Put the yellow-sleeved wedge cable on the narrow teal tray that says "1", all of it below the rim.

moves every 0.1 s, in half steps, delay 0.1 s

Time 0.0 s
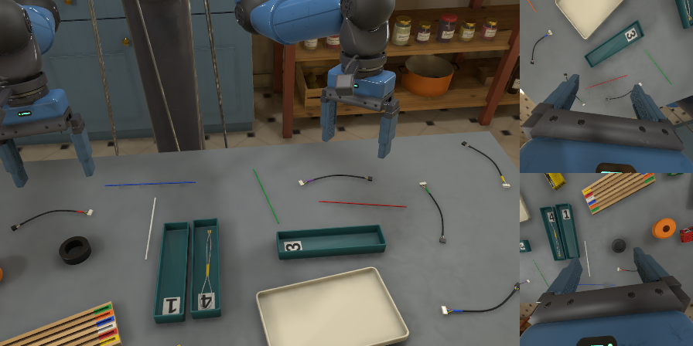C543 R418622375508597478402504482094e387592459 L539625395502598482420513559094e498596470

hold
B500504504
B499515514
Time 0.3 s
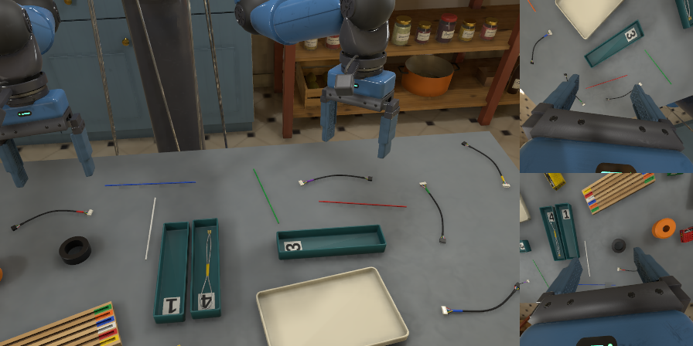C543 R418622375508597478402504482094e387592459 L539625396502598482420513559094e498596470

B498526525
B498532530
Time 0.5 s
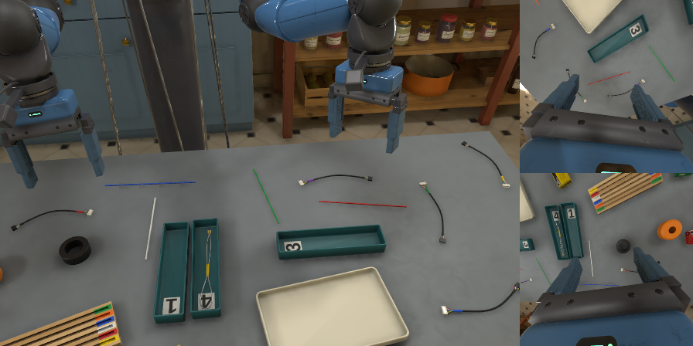C543 R425623375510597478402505479094e391592458 L545624399504598482419513557094e502596471

B498530528
B498521520
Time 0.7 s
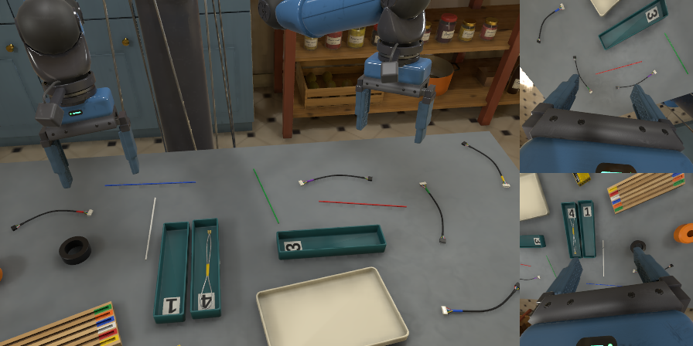C543 R440622376510597478403504474094e400592457 L559625405504598482416513553094e511596475

hold
hold
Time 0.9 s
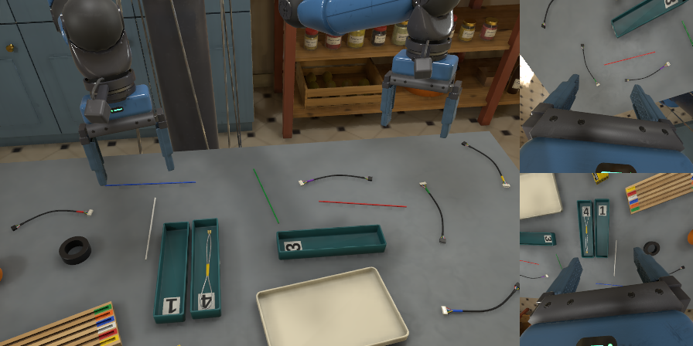C543 R451622377509597478404503472094e408592457 L569626410503598482415512551094e517596479

hold
hold
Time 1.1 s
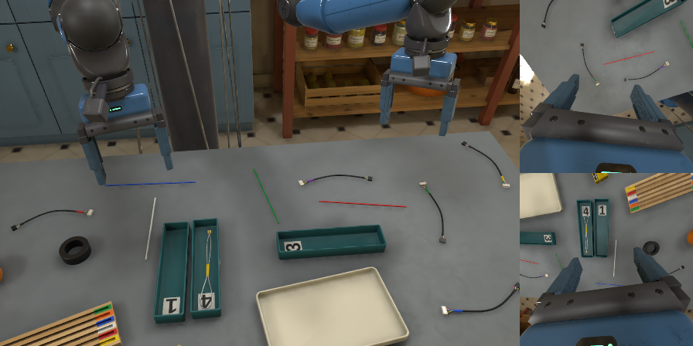C543 R448622377510597478404504472094e408592457 L566625409504598482415513551094e518596479

hold
hold
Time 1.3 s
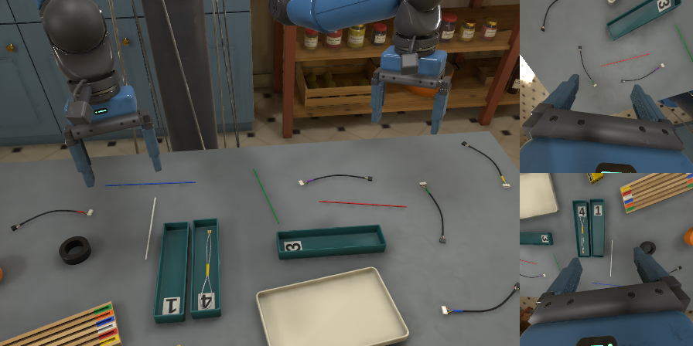C543 R445622376511597479404505472094e408592457 L563624409505598482415513551094e517596479

hold
hold
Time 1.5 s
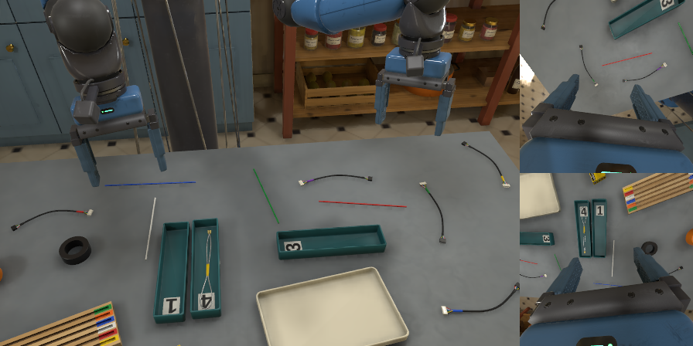C543 R448622377510597479404504472094e408592457 L566625409504598482415513551094e517596479

hold
hold
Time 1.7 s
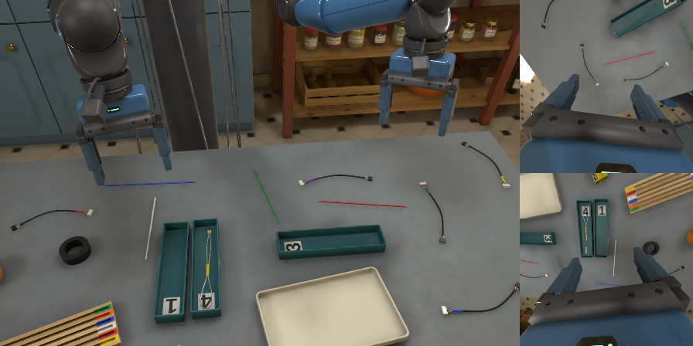C543 R448622377510597478404504472094e408592457 L566625409504598482415512551094e518596479

R506510511492502498460 B500500500
R523522526483506499460
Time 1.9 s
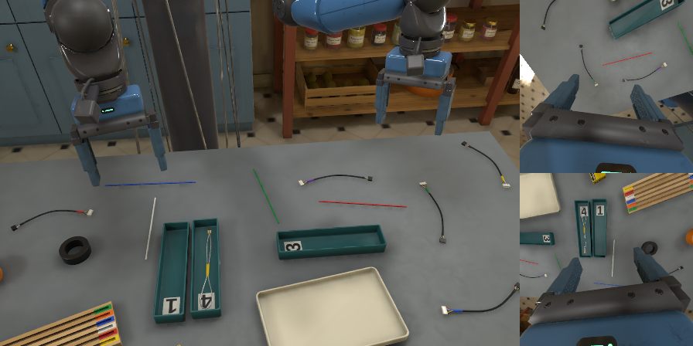C543 R447622377511597477404504472094e408592457 L565624409504598482415513551094e517596479

R535534539475508497460
R538542547469508496500
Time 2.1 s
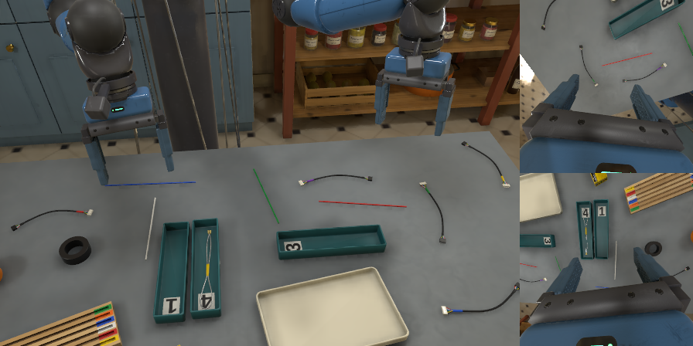C543 R450626380511595470403503475094e407595462 L565625409504598482415513551094e517596479

R536550550467508495500
R534554549468510494460
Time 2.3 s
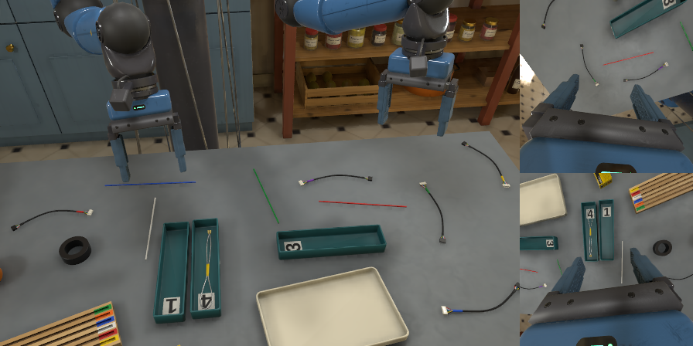C543 R455631386511590458403501478075e405598471 L566625409504598482415513551094e518596479

R532558548468510494460
R534560549467510495461
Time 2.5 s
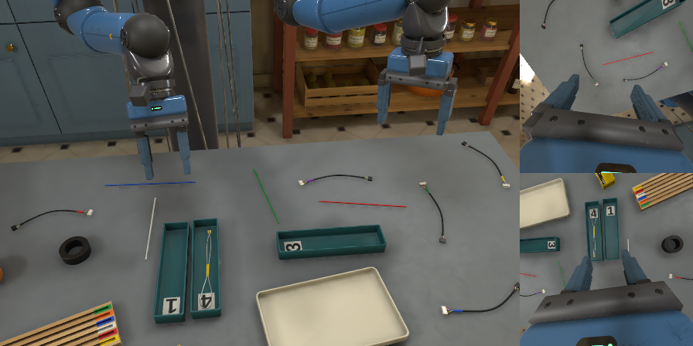C543 R459637391511584447402501482046e401600480 L566625409504598482415513551094e518596479

R539562549467508495500
R538562547469508494500
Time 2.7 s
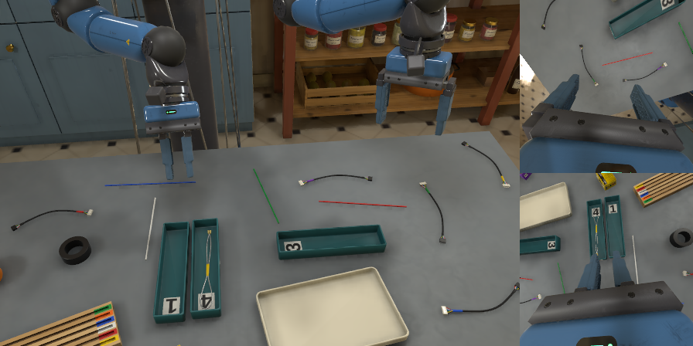C543 R462644396509576436401500485018e398601486 L565625409504598482415513551094e517596479

R529552538478506496500
R519536526484504497500
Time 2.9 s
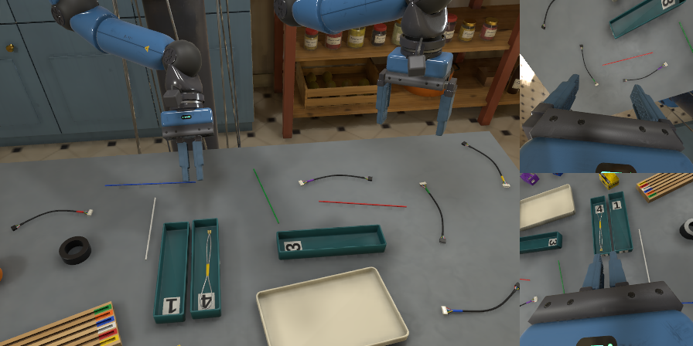C543 R467651401509569428401500488015e396602489 L566625409504598482415513551094e517596479

R508518515
R502504505498502499500
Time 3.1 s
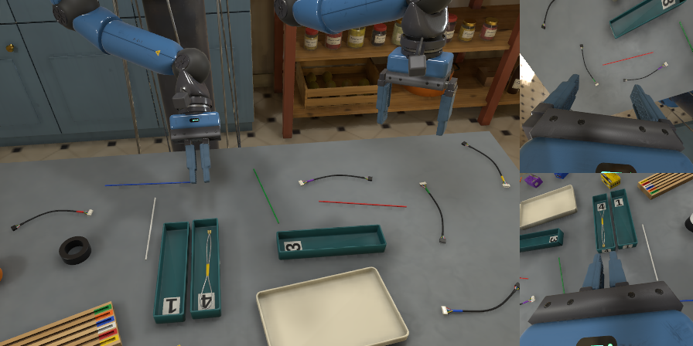C543 R468654404508565424401500489015e396602489 L566625409504598482415513551094e518596479

R500500500
R501500498500500500500
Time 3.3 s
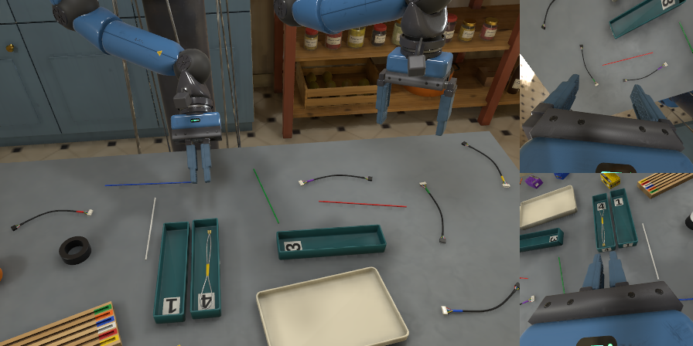C543 R468654404508564424401500490015e396602489 L565625409504598482415513551094e518596479

R500500496
R501506485504500502500
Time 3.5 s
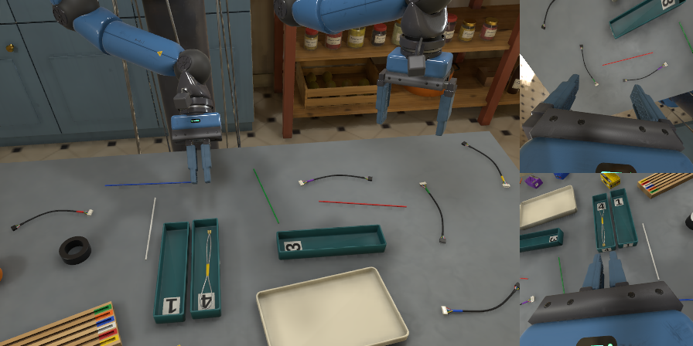C543 R469654404508564424401500490015e397602489 L566625409504598482415513551094e517596479

R504514473506500501500
R506520459511500501500
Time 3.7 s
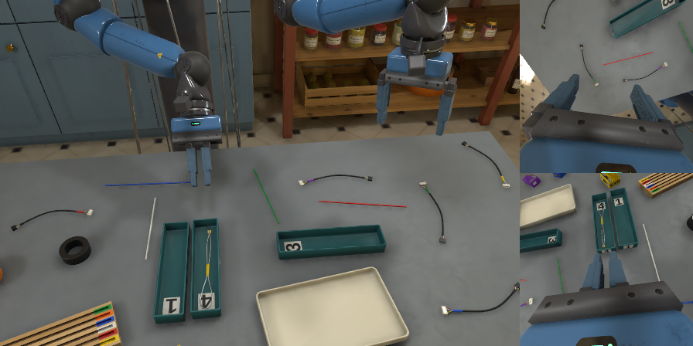C543 R469655402508565425401500490015e398601489 L566625409504598482415513551094e517596479

R506524450513500501500
R508524446513500501500
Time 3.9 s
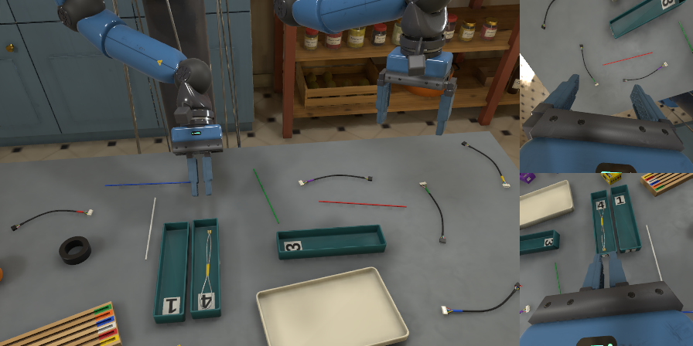C543 R470658397508569428401500490015e401601486 L566625409504598482415513551094e517596479

R509524449513500501500
R505520461511500501500
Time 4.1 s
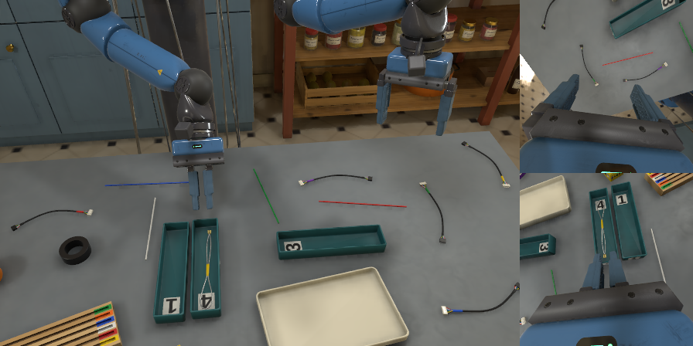C543 R470661390507572431401500490015e405600481 L566625409504598482415513551094e517596479

R504518473506500501500
R505520485 L499498502
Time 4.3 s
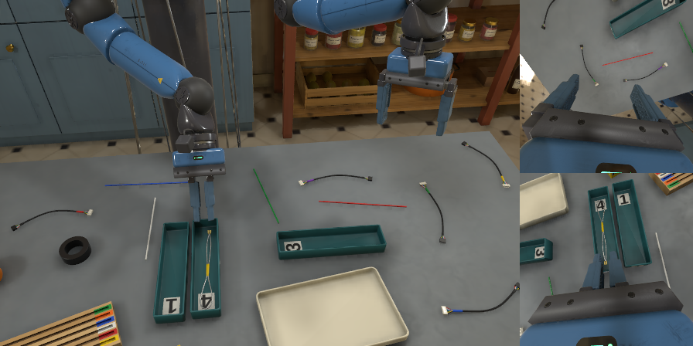C543 R471663386507575434401500490015e409599477 L566625409504598482415513551094e517596479

R505524489
R503522493
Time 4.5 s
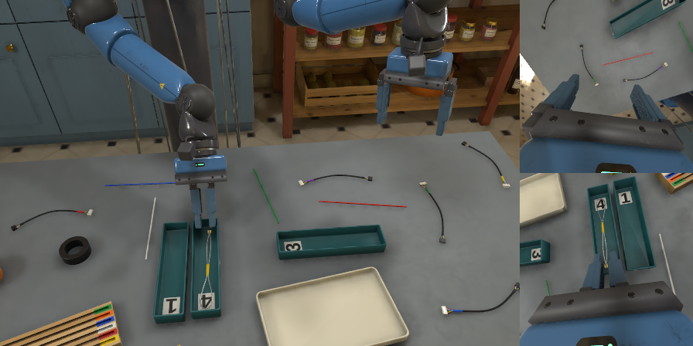C543 R472666385507575434401500490015e411598475 L566625409504598482415513551094e517596479

R502518496
R501514498
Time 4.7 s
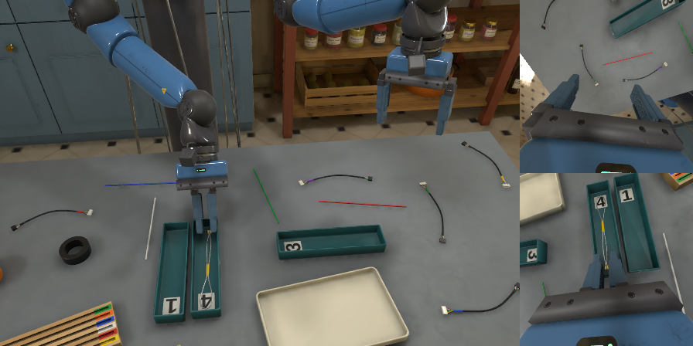C543 R472668384507575434401500490015e412597473 L566625409504598482415513551094e517596479

R501510498
R500506500
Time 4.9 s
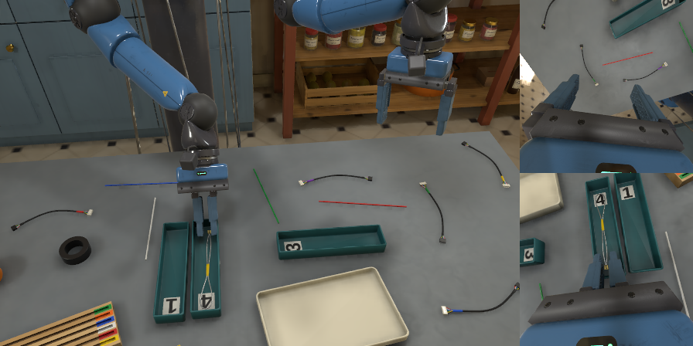C543 R472670384507575434401500490015e413597473 L566625409504598482415513551094e517596479

hold
R497504501502500501500
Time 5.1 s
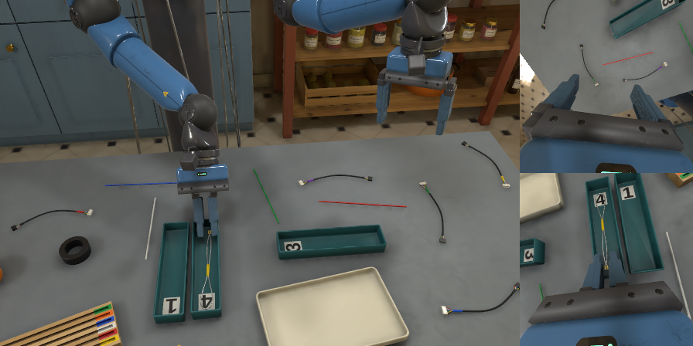C543 R472670384507575434401500490015e413596472 L566625409504598482415513551094e517596479

R497504501502500501485
R497506501
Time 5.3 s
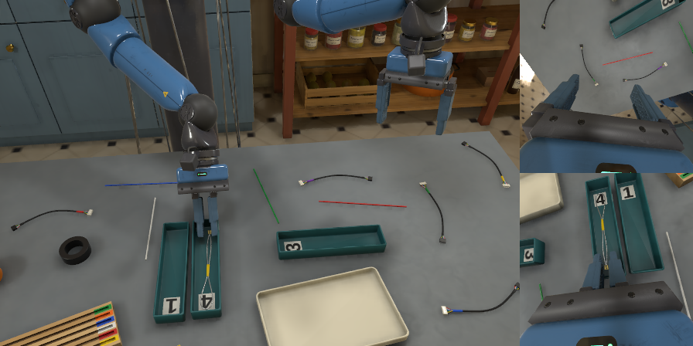C543 R472670384507575434401500490015e413596472 L566625409504598482415513551094e517596479

hold
hold
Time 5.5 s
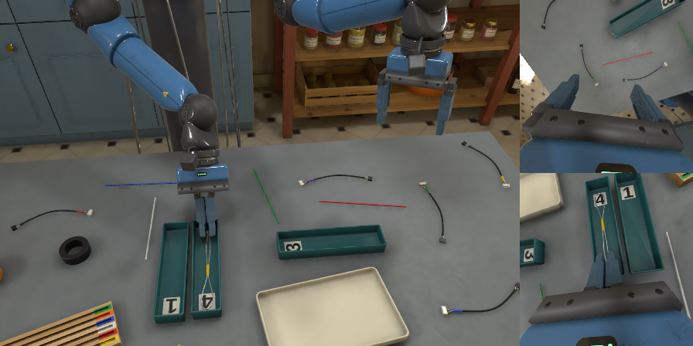C543 R472670384507575434401500490005e413596472 L566625409504598482415513551094e517596479

hold
hold
R497498501
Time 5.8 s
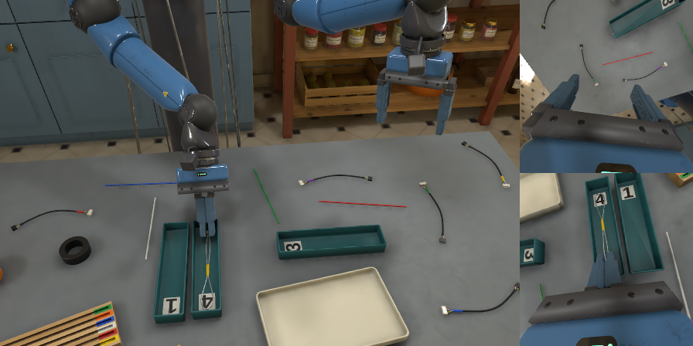C543 R472670384507575434401500490005e413596472 L566625409504598482415513551094e517596479

R495490502
R496482500
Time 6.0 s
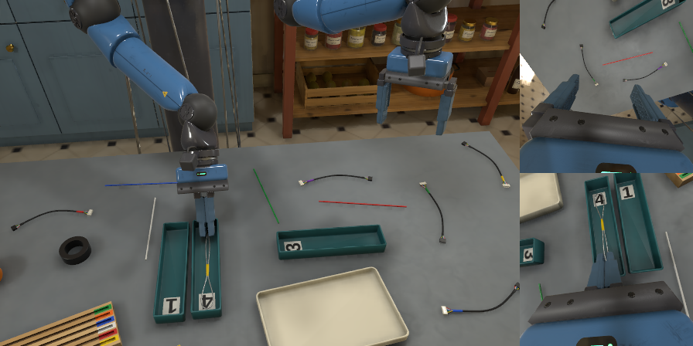C543 R472669384507575434401500490005e413596472 L566625409504598482415513551094e517596479

R497478501496502498500
R497470501489502499500
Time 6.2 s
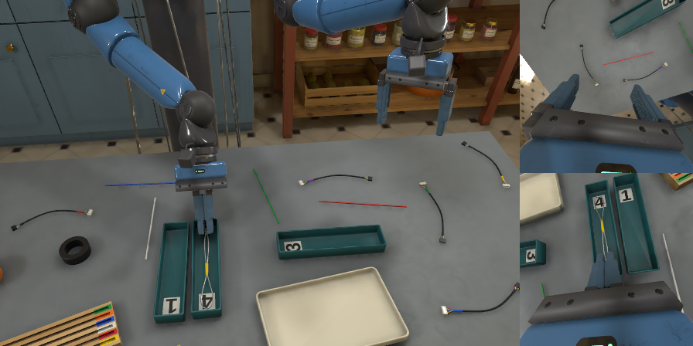C543 R471667384507575434400500490005e412597473 L566625409504598482415513551094e518596479

R499460502485500499500
R500460500486500498500
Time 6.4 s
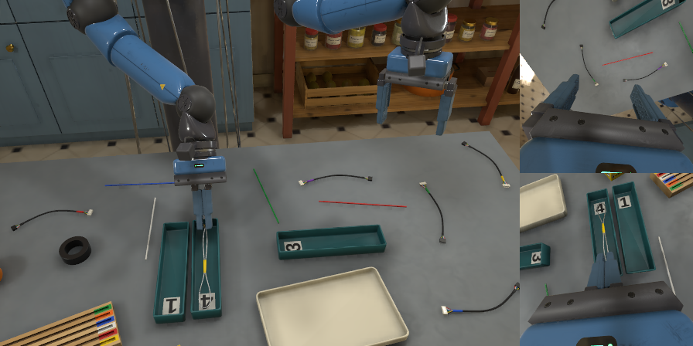C543 R471664384506572431400500491005e411598475 L566625409504598482415513551094e518596479

R500466500489500499500
R500480500494500499500
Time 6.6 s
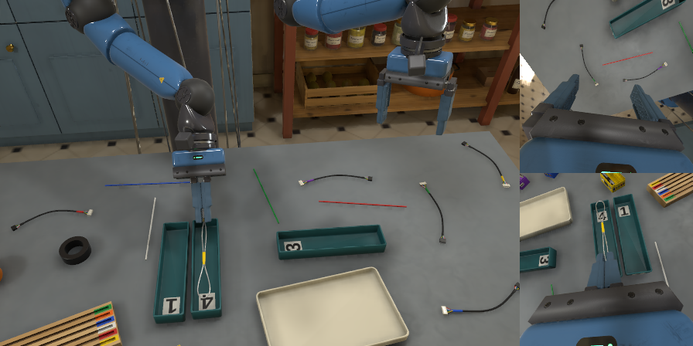C543 R471659384507568427400500491005e409598477 L566625409504598482415513551094e518596479

hold
hold
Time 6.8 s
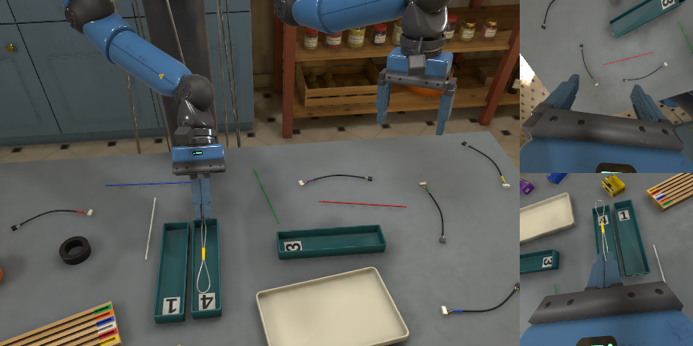C543 R471658384507567426400500491005e408599478 L566625409504598482415513551094e518596479

hold
hold
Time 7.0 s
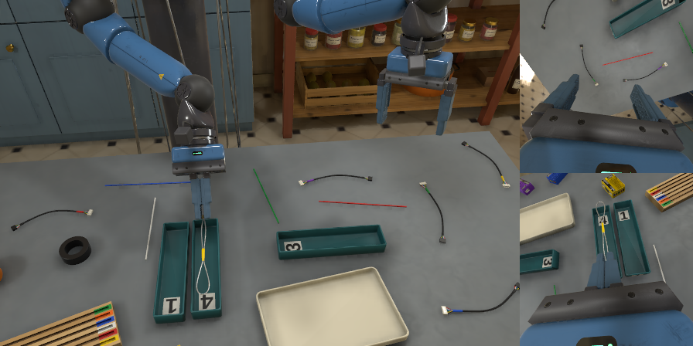C543 R471658384507567426400500491005e408599478 L566625409504598482415513551094e518596479

hold
hold
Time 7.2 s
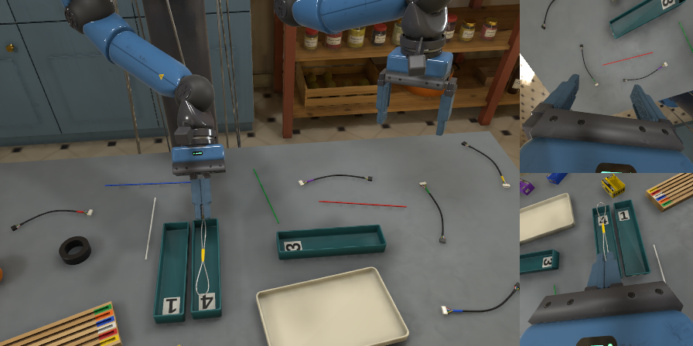C543 R471658384507567426400500491005e408599478 L566625409504598482415513551094e517596479

hold
hold
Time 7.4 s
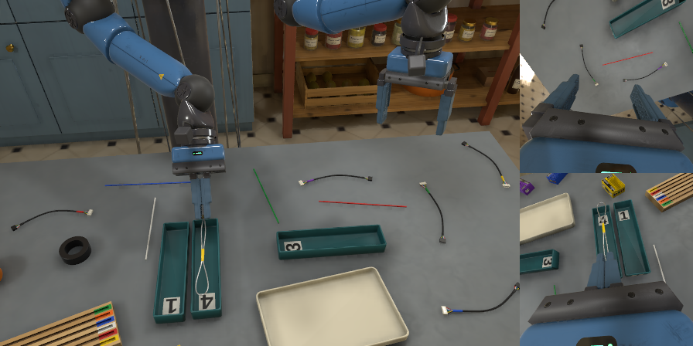C543 R471658384507567426400500491005e408599478 L566625409504598482415513551094e517596479

hold
hold
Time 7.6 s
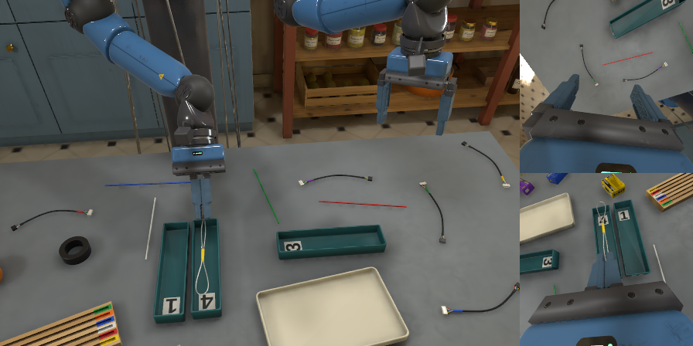C543 R471658384507567426400500491005e408599478 L566625409504598482415513551094e517596479

hold
hold
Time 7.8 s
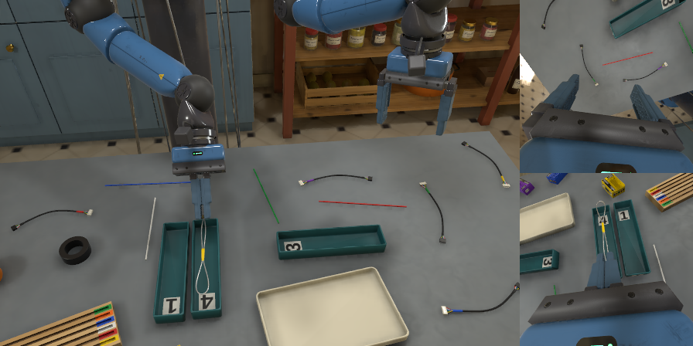C543 R471658384507567426400500491005e408599478 L566625409504598482415513551094e517596479

hold
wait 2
R486500498
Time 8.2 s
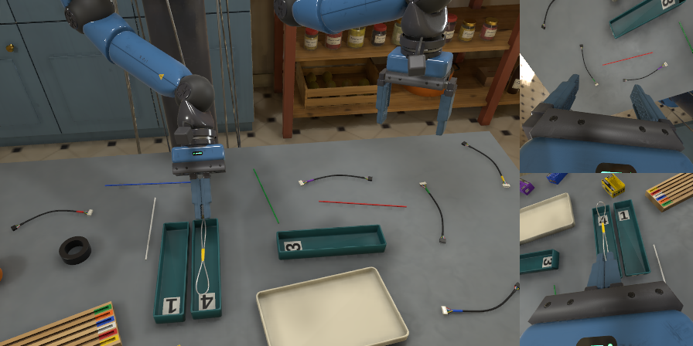C543 R471658384507567426400500491005e408599478 L566625409504598482415513551094e517596479

R469500494
R452500493
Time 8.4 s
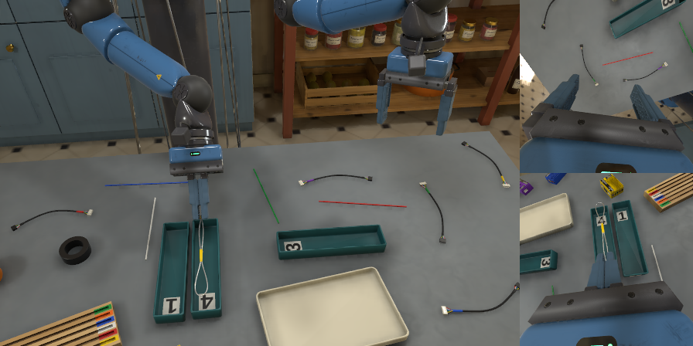C543 R469658383507567426400500490005e407599478 L566625409504598482415513551094e517596479

R443500489499502502500
R451510490502502501500
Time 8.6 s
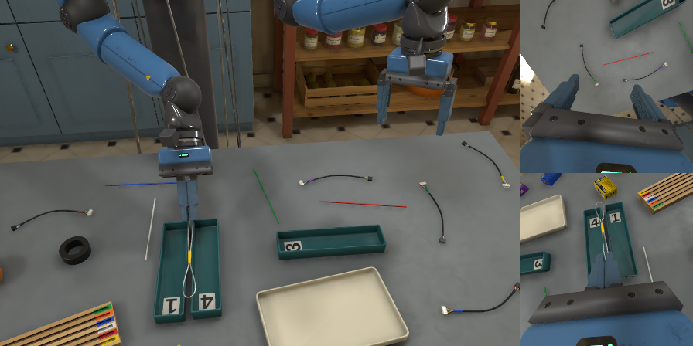C543 R463658382507567426400500491005e404600480 L566625409504598482415513551094e518596479

R466522493504502500500
R482532496508502502500
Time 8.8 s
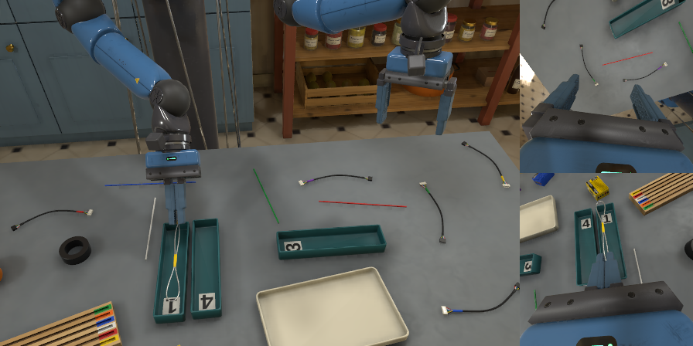C543 R458659381506568427400500491005e402600481 L565625409504598482415513551094e518596479

R495536497510500502500
R500534500508500502500
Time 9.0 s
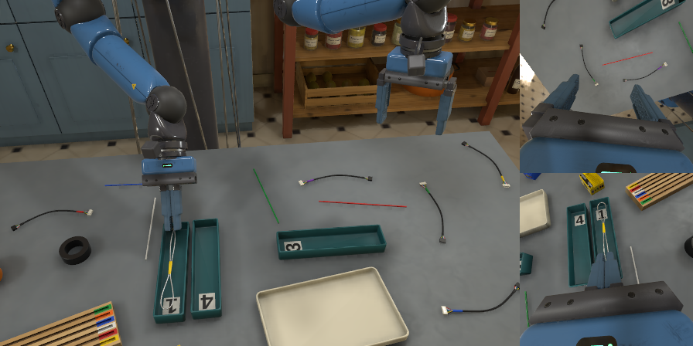C543 R457663381505570429400500492005e402600480 L566625409504598482415513551094e517596479

R500526500506500501500
R500518500
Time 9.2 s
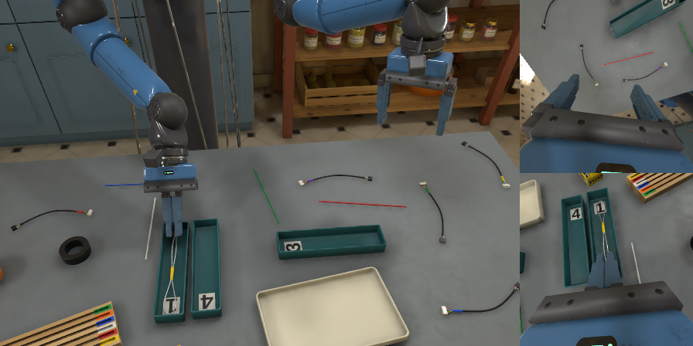C543 R457667381505572431400499492005e403600478 L566625409504598482415513551094e517596479

R499514502
hold
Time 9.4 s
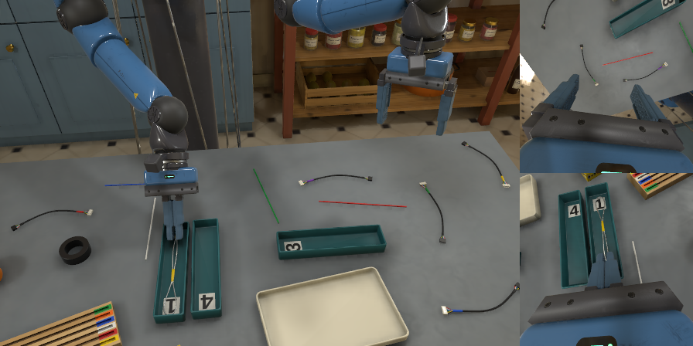C543 R457669381505573432400499492005e404599477 L566625409504598482415513551094e518596479

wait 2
R500500500500500500510
R500500500500500500508
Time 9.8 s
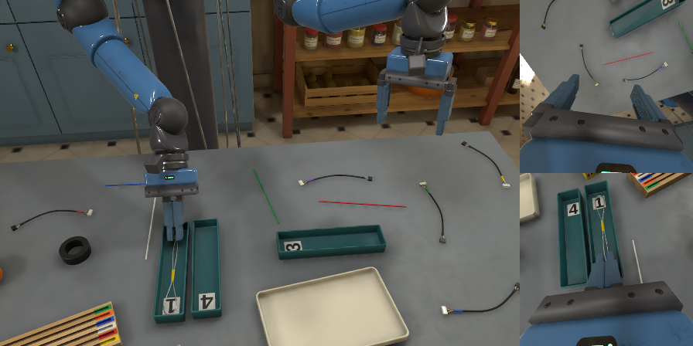C543 R457669381505573432400499492005e404599477 L566625409504598482415513551094e517596479

hold
hold
hold
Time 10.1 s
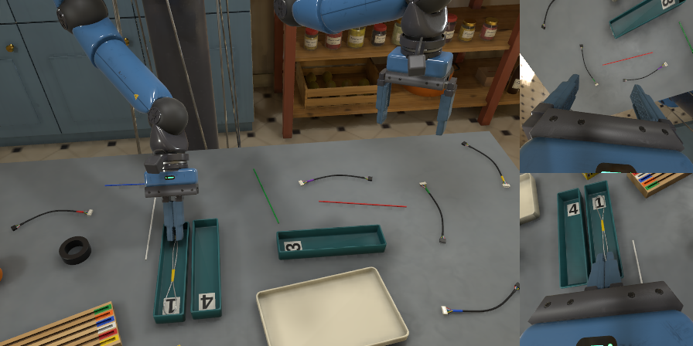C543 R457670381505573432400499492009e404599477 L566625409504598482415513551094e517596479

hold
R500490504
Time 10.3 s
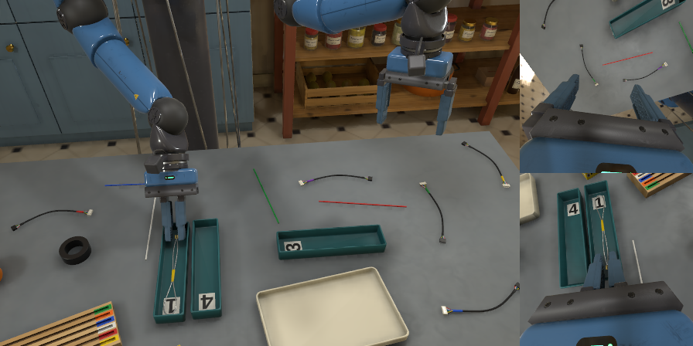C543 R457670381505573432400499492013e404599477 L566625409504598482415513551094e517596479

R500472509
R499456517
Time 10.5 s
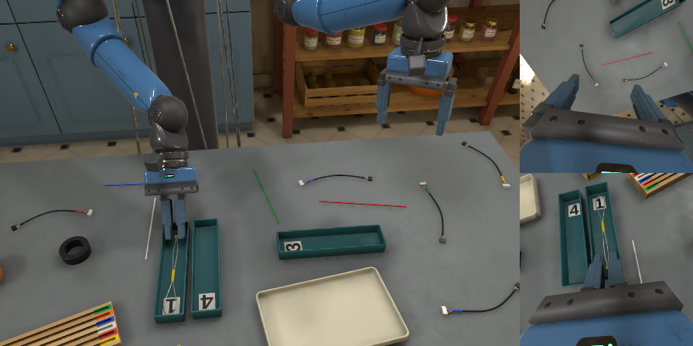C543 R457668382505573432400499492013e404600478 L566625409504598482415513551094e517596479

R497450525496500498500
R496446538492500498537
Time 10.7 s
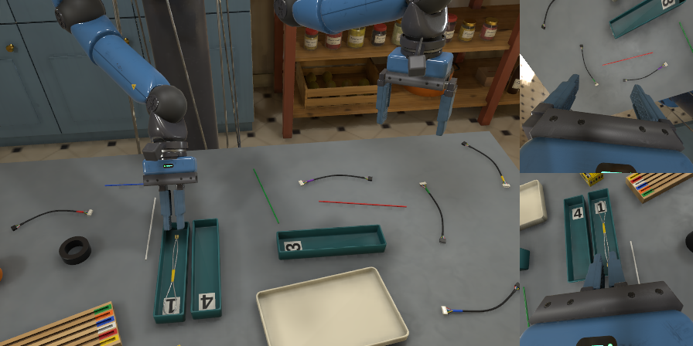C543 R457662384505573432400500492013e402600480 L566625409504598482415513551094e518596479

R496440551487500499500
R496442556487500500500
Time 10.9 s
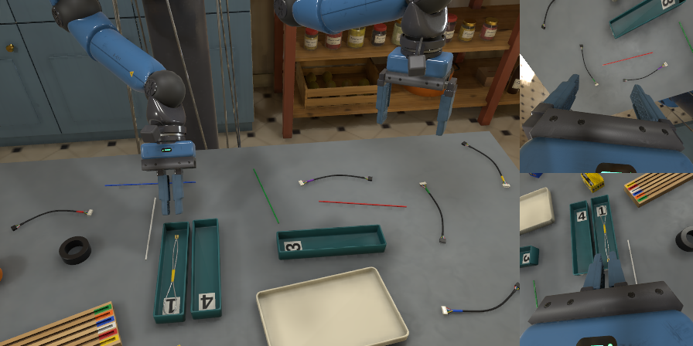C543 R456656388506570429400500492013e398601485 L566625409504598482415513551094e518596479

R495452548487502500500
R498468532
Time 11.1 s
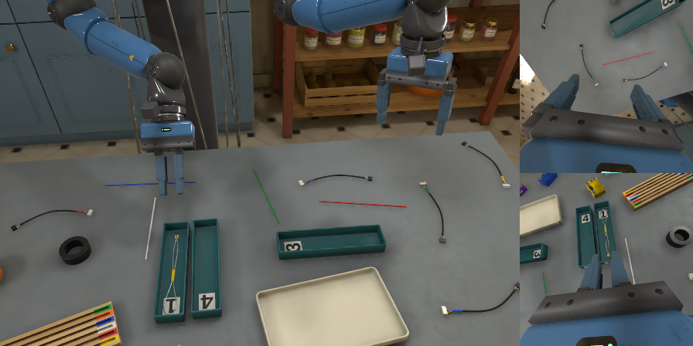C543 R456650395506566425400499492027e394602490 L566625409504598482415513551094e518596479

R500486513496500498500
hold
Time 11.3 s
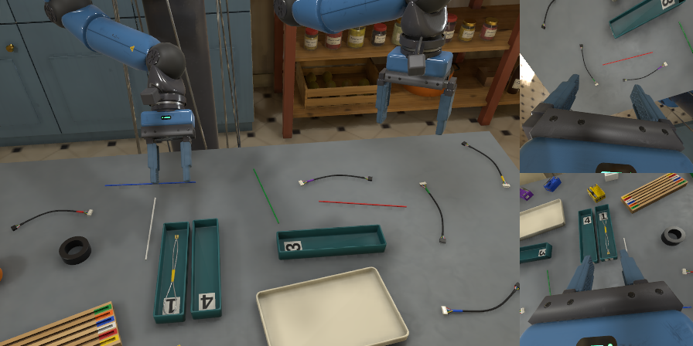C543 R456647398506565424400500492050e391602492 L566625409504598482415513551094e518596479

hold
hold
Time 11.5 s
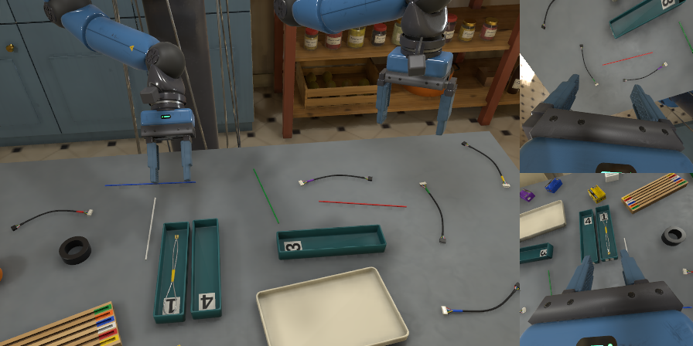C543 R456647398506564424400500492050e391602493 L566625409504598482415513551094e518596479

hold
hold
hold
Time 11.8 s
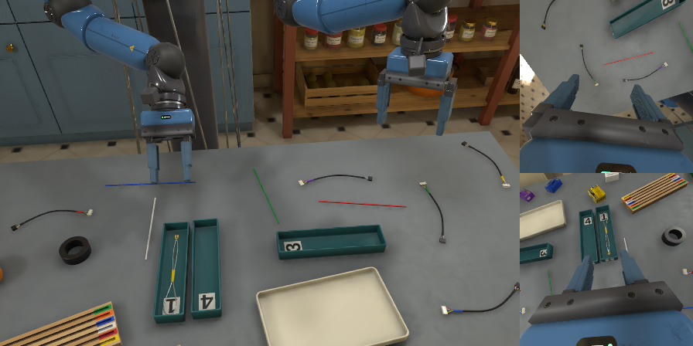C543 R456647397506564424400500492050e391602493 L566625409504598482415513551094e517596479

hold
hold
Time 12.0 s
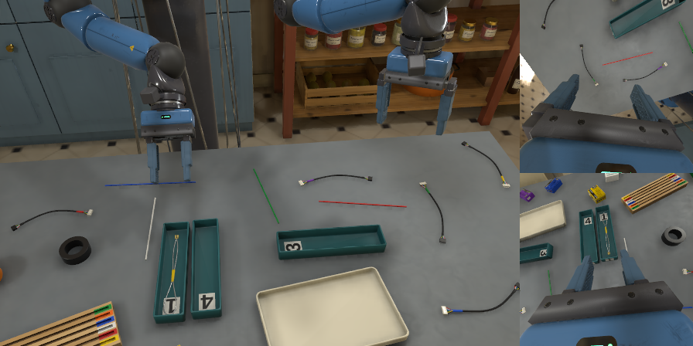C543 R456647398506564424400500492050e391602493 L566625409504598482415513551094e517596479

hold
hold
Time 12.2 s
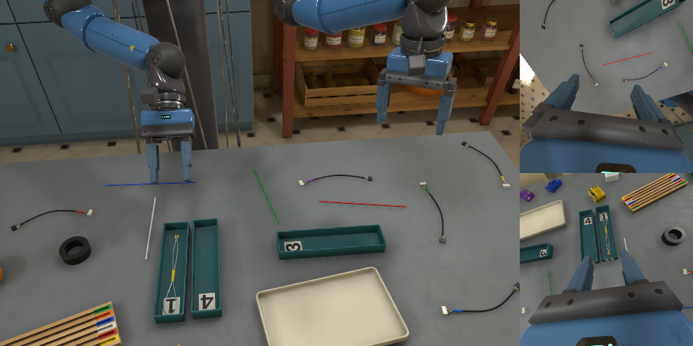C543 R456647397506564424400500492050e391602493 L566625409504598482415513551094e517596479

hold
hold
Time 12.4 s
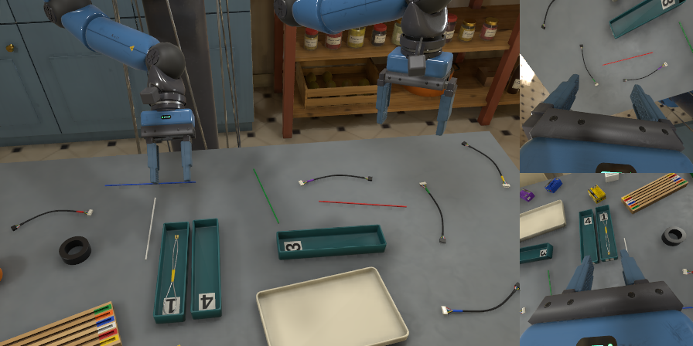C543 R456647397506564424400500492050e391602493 L566625409504598482415513551094e517596479

hold
hold
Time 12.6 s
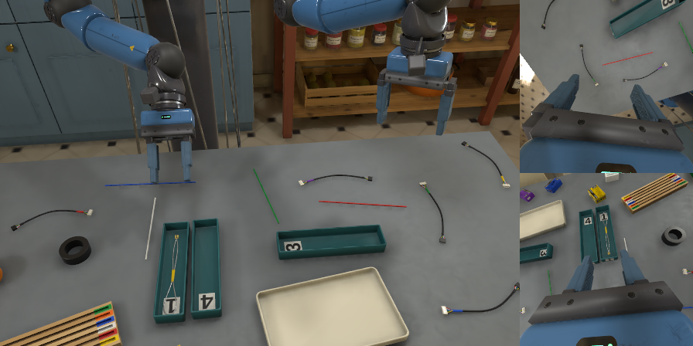C543 R456647398506564424400500492050e391602493 L566625409504598482415513551094e517596479

done
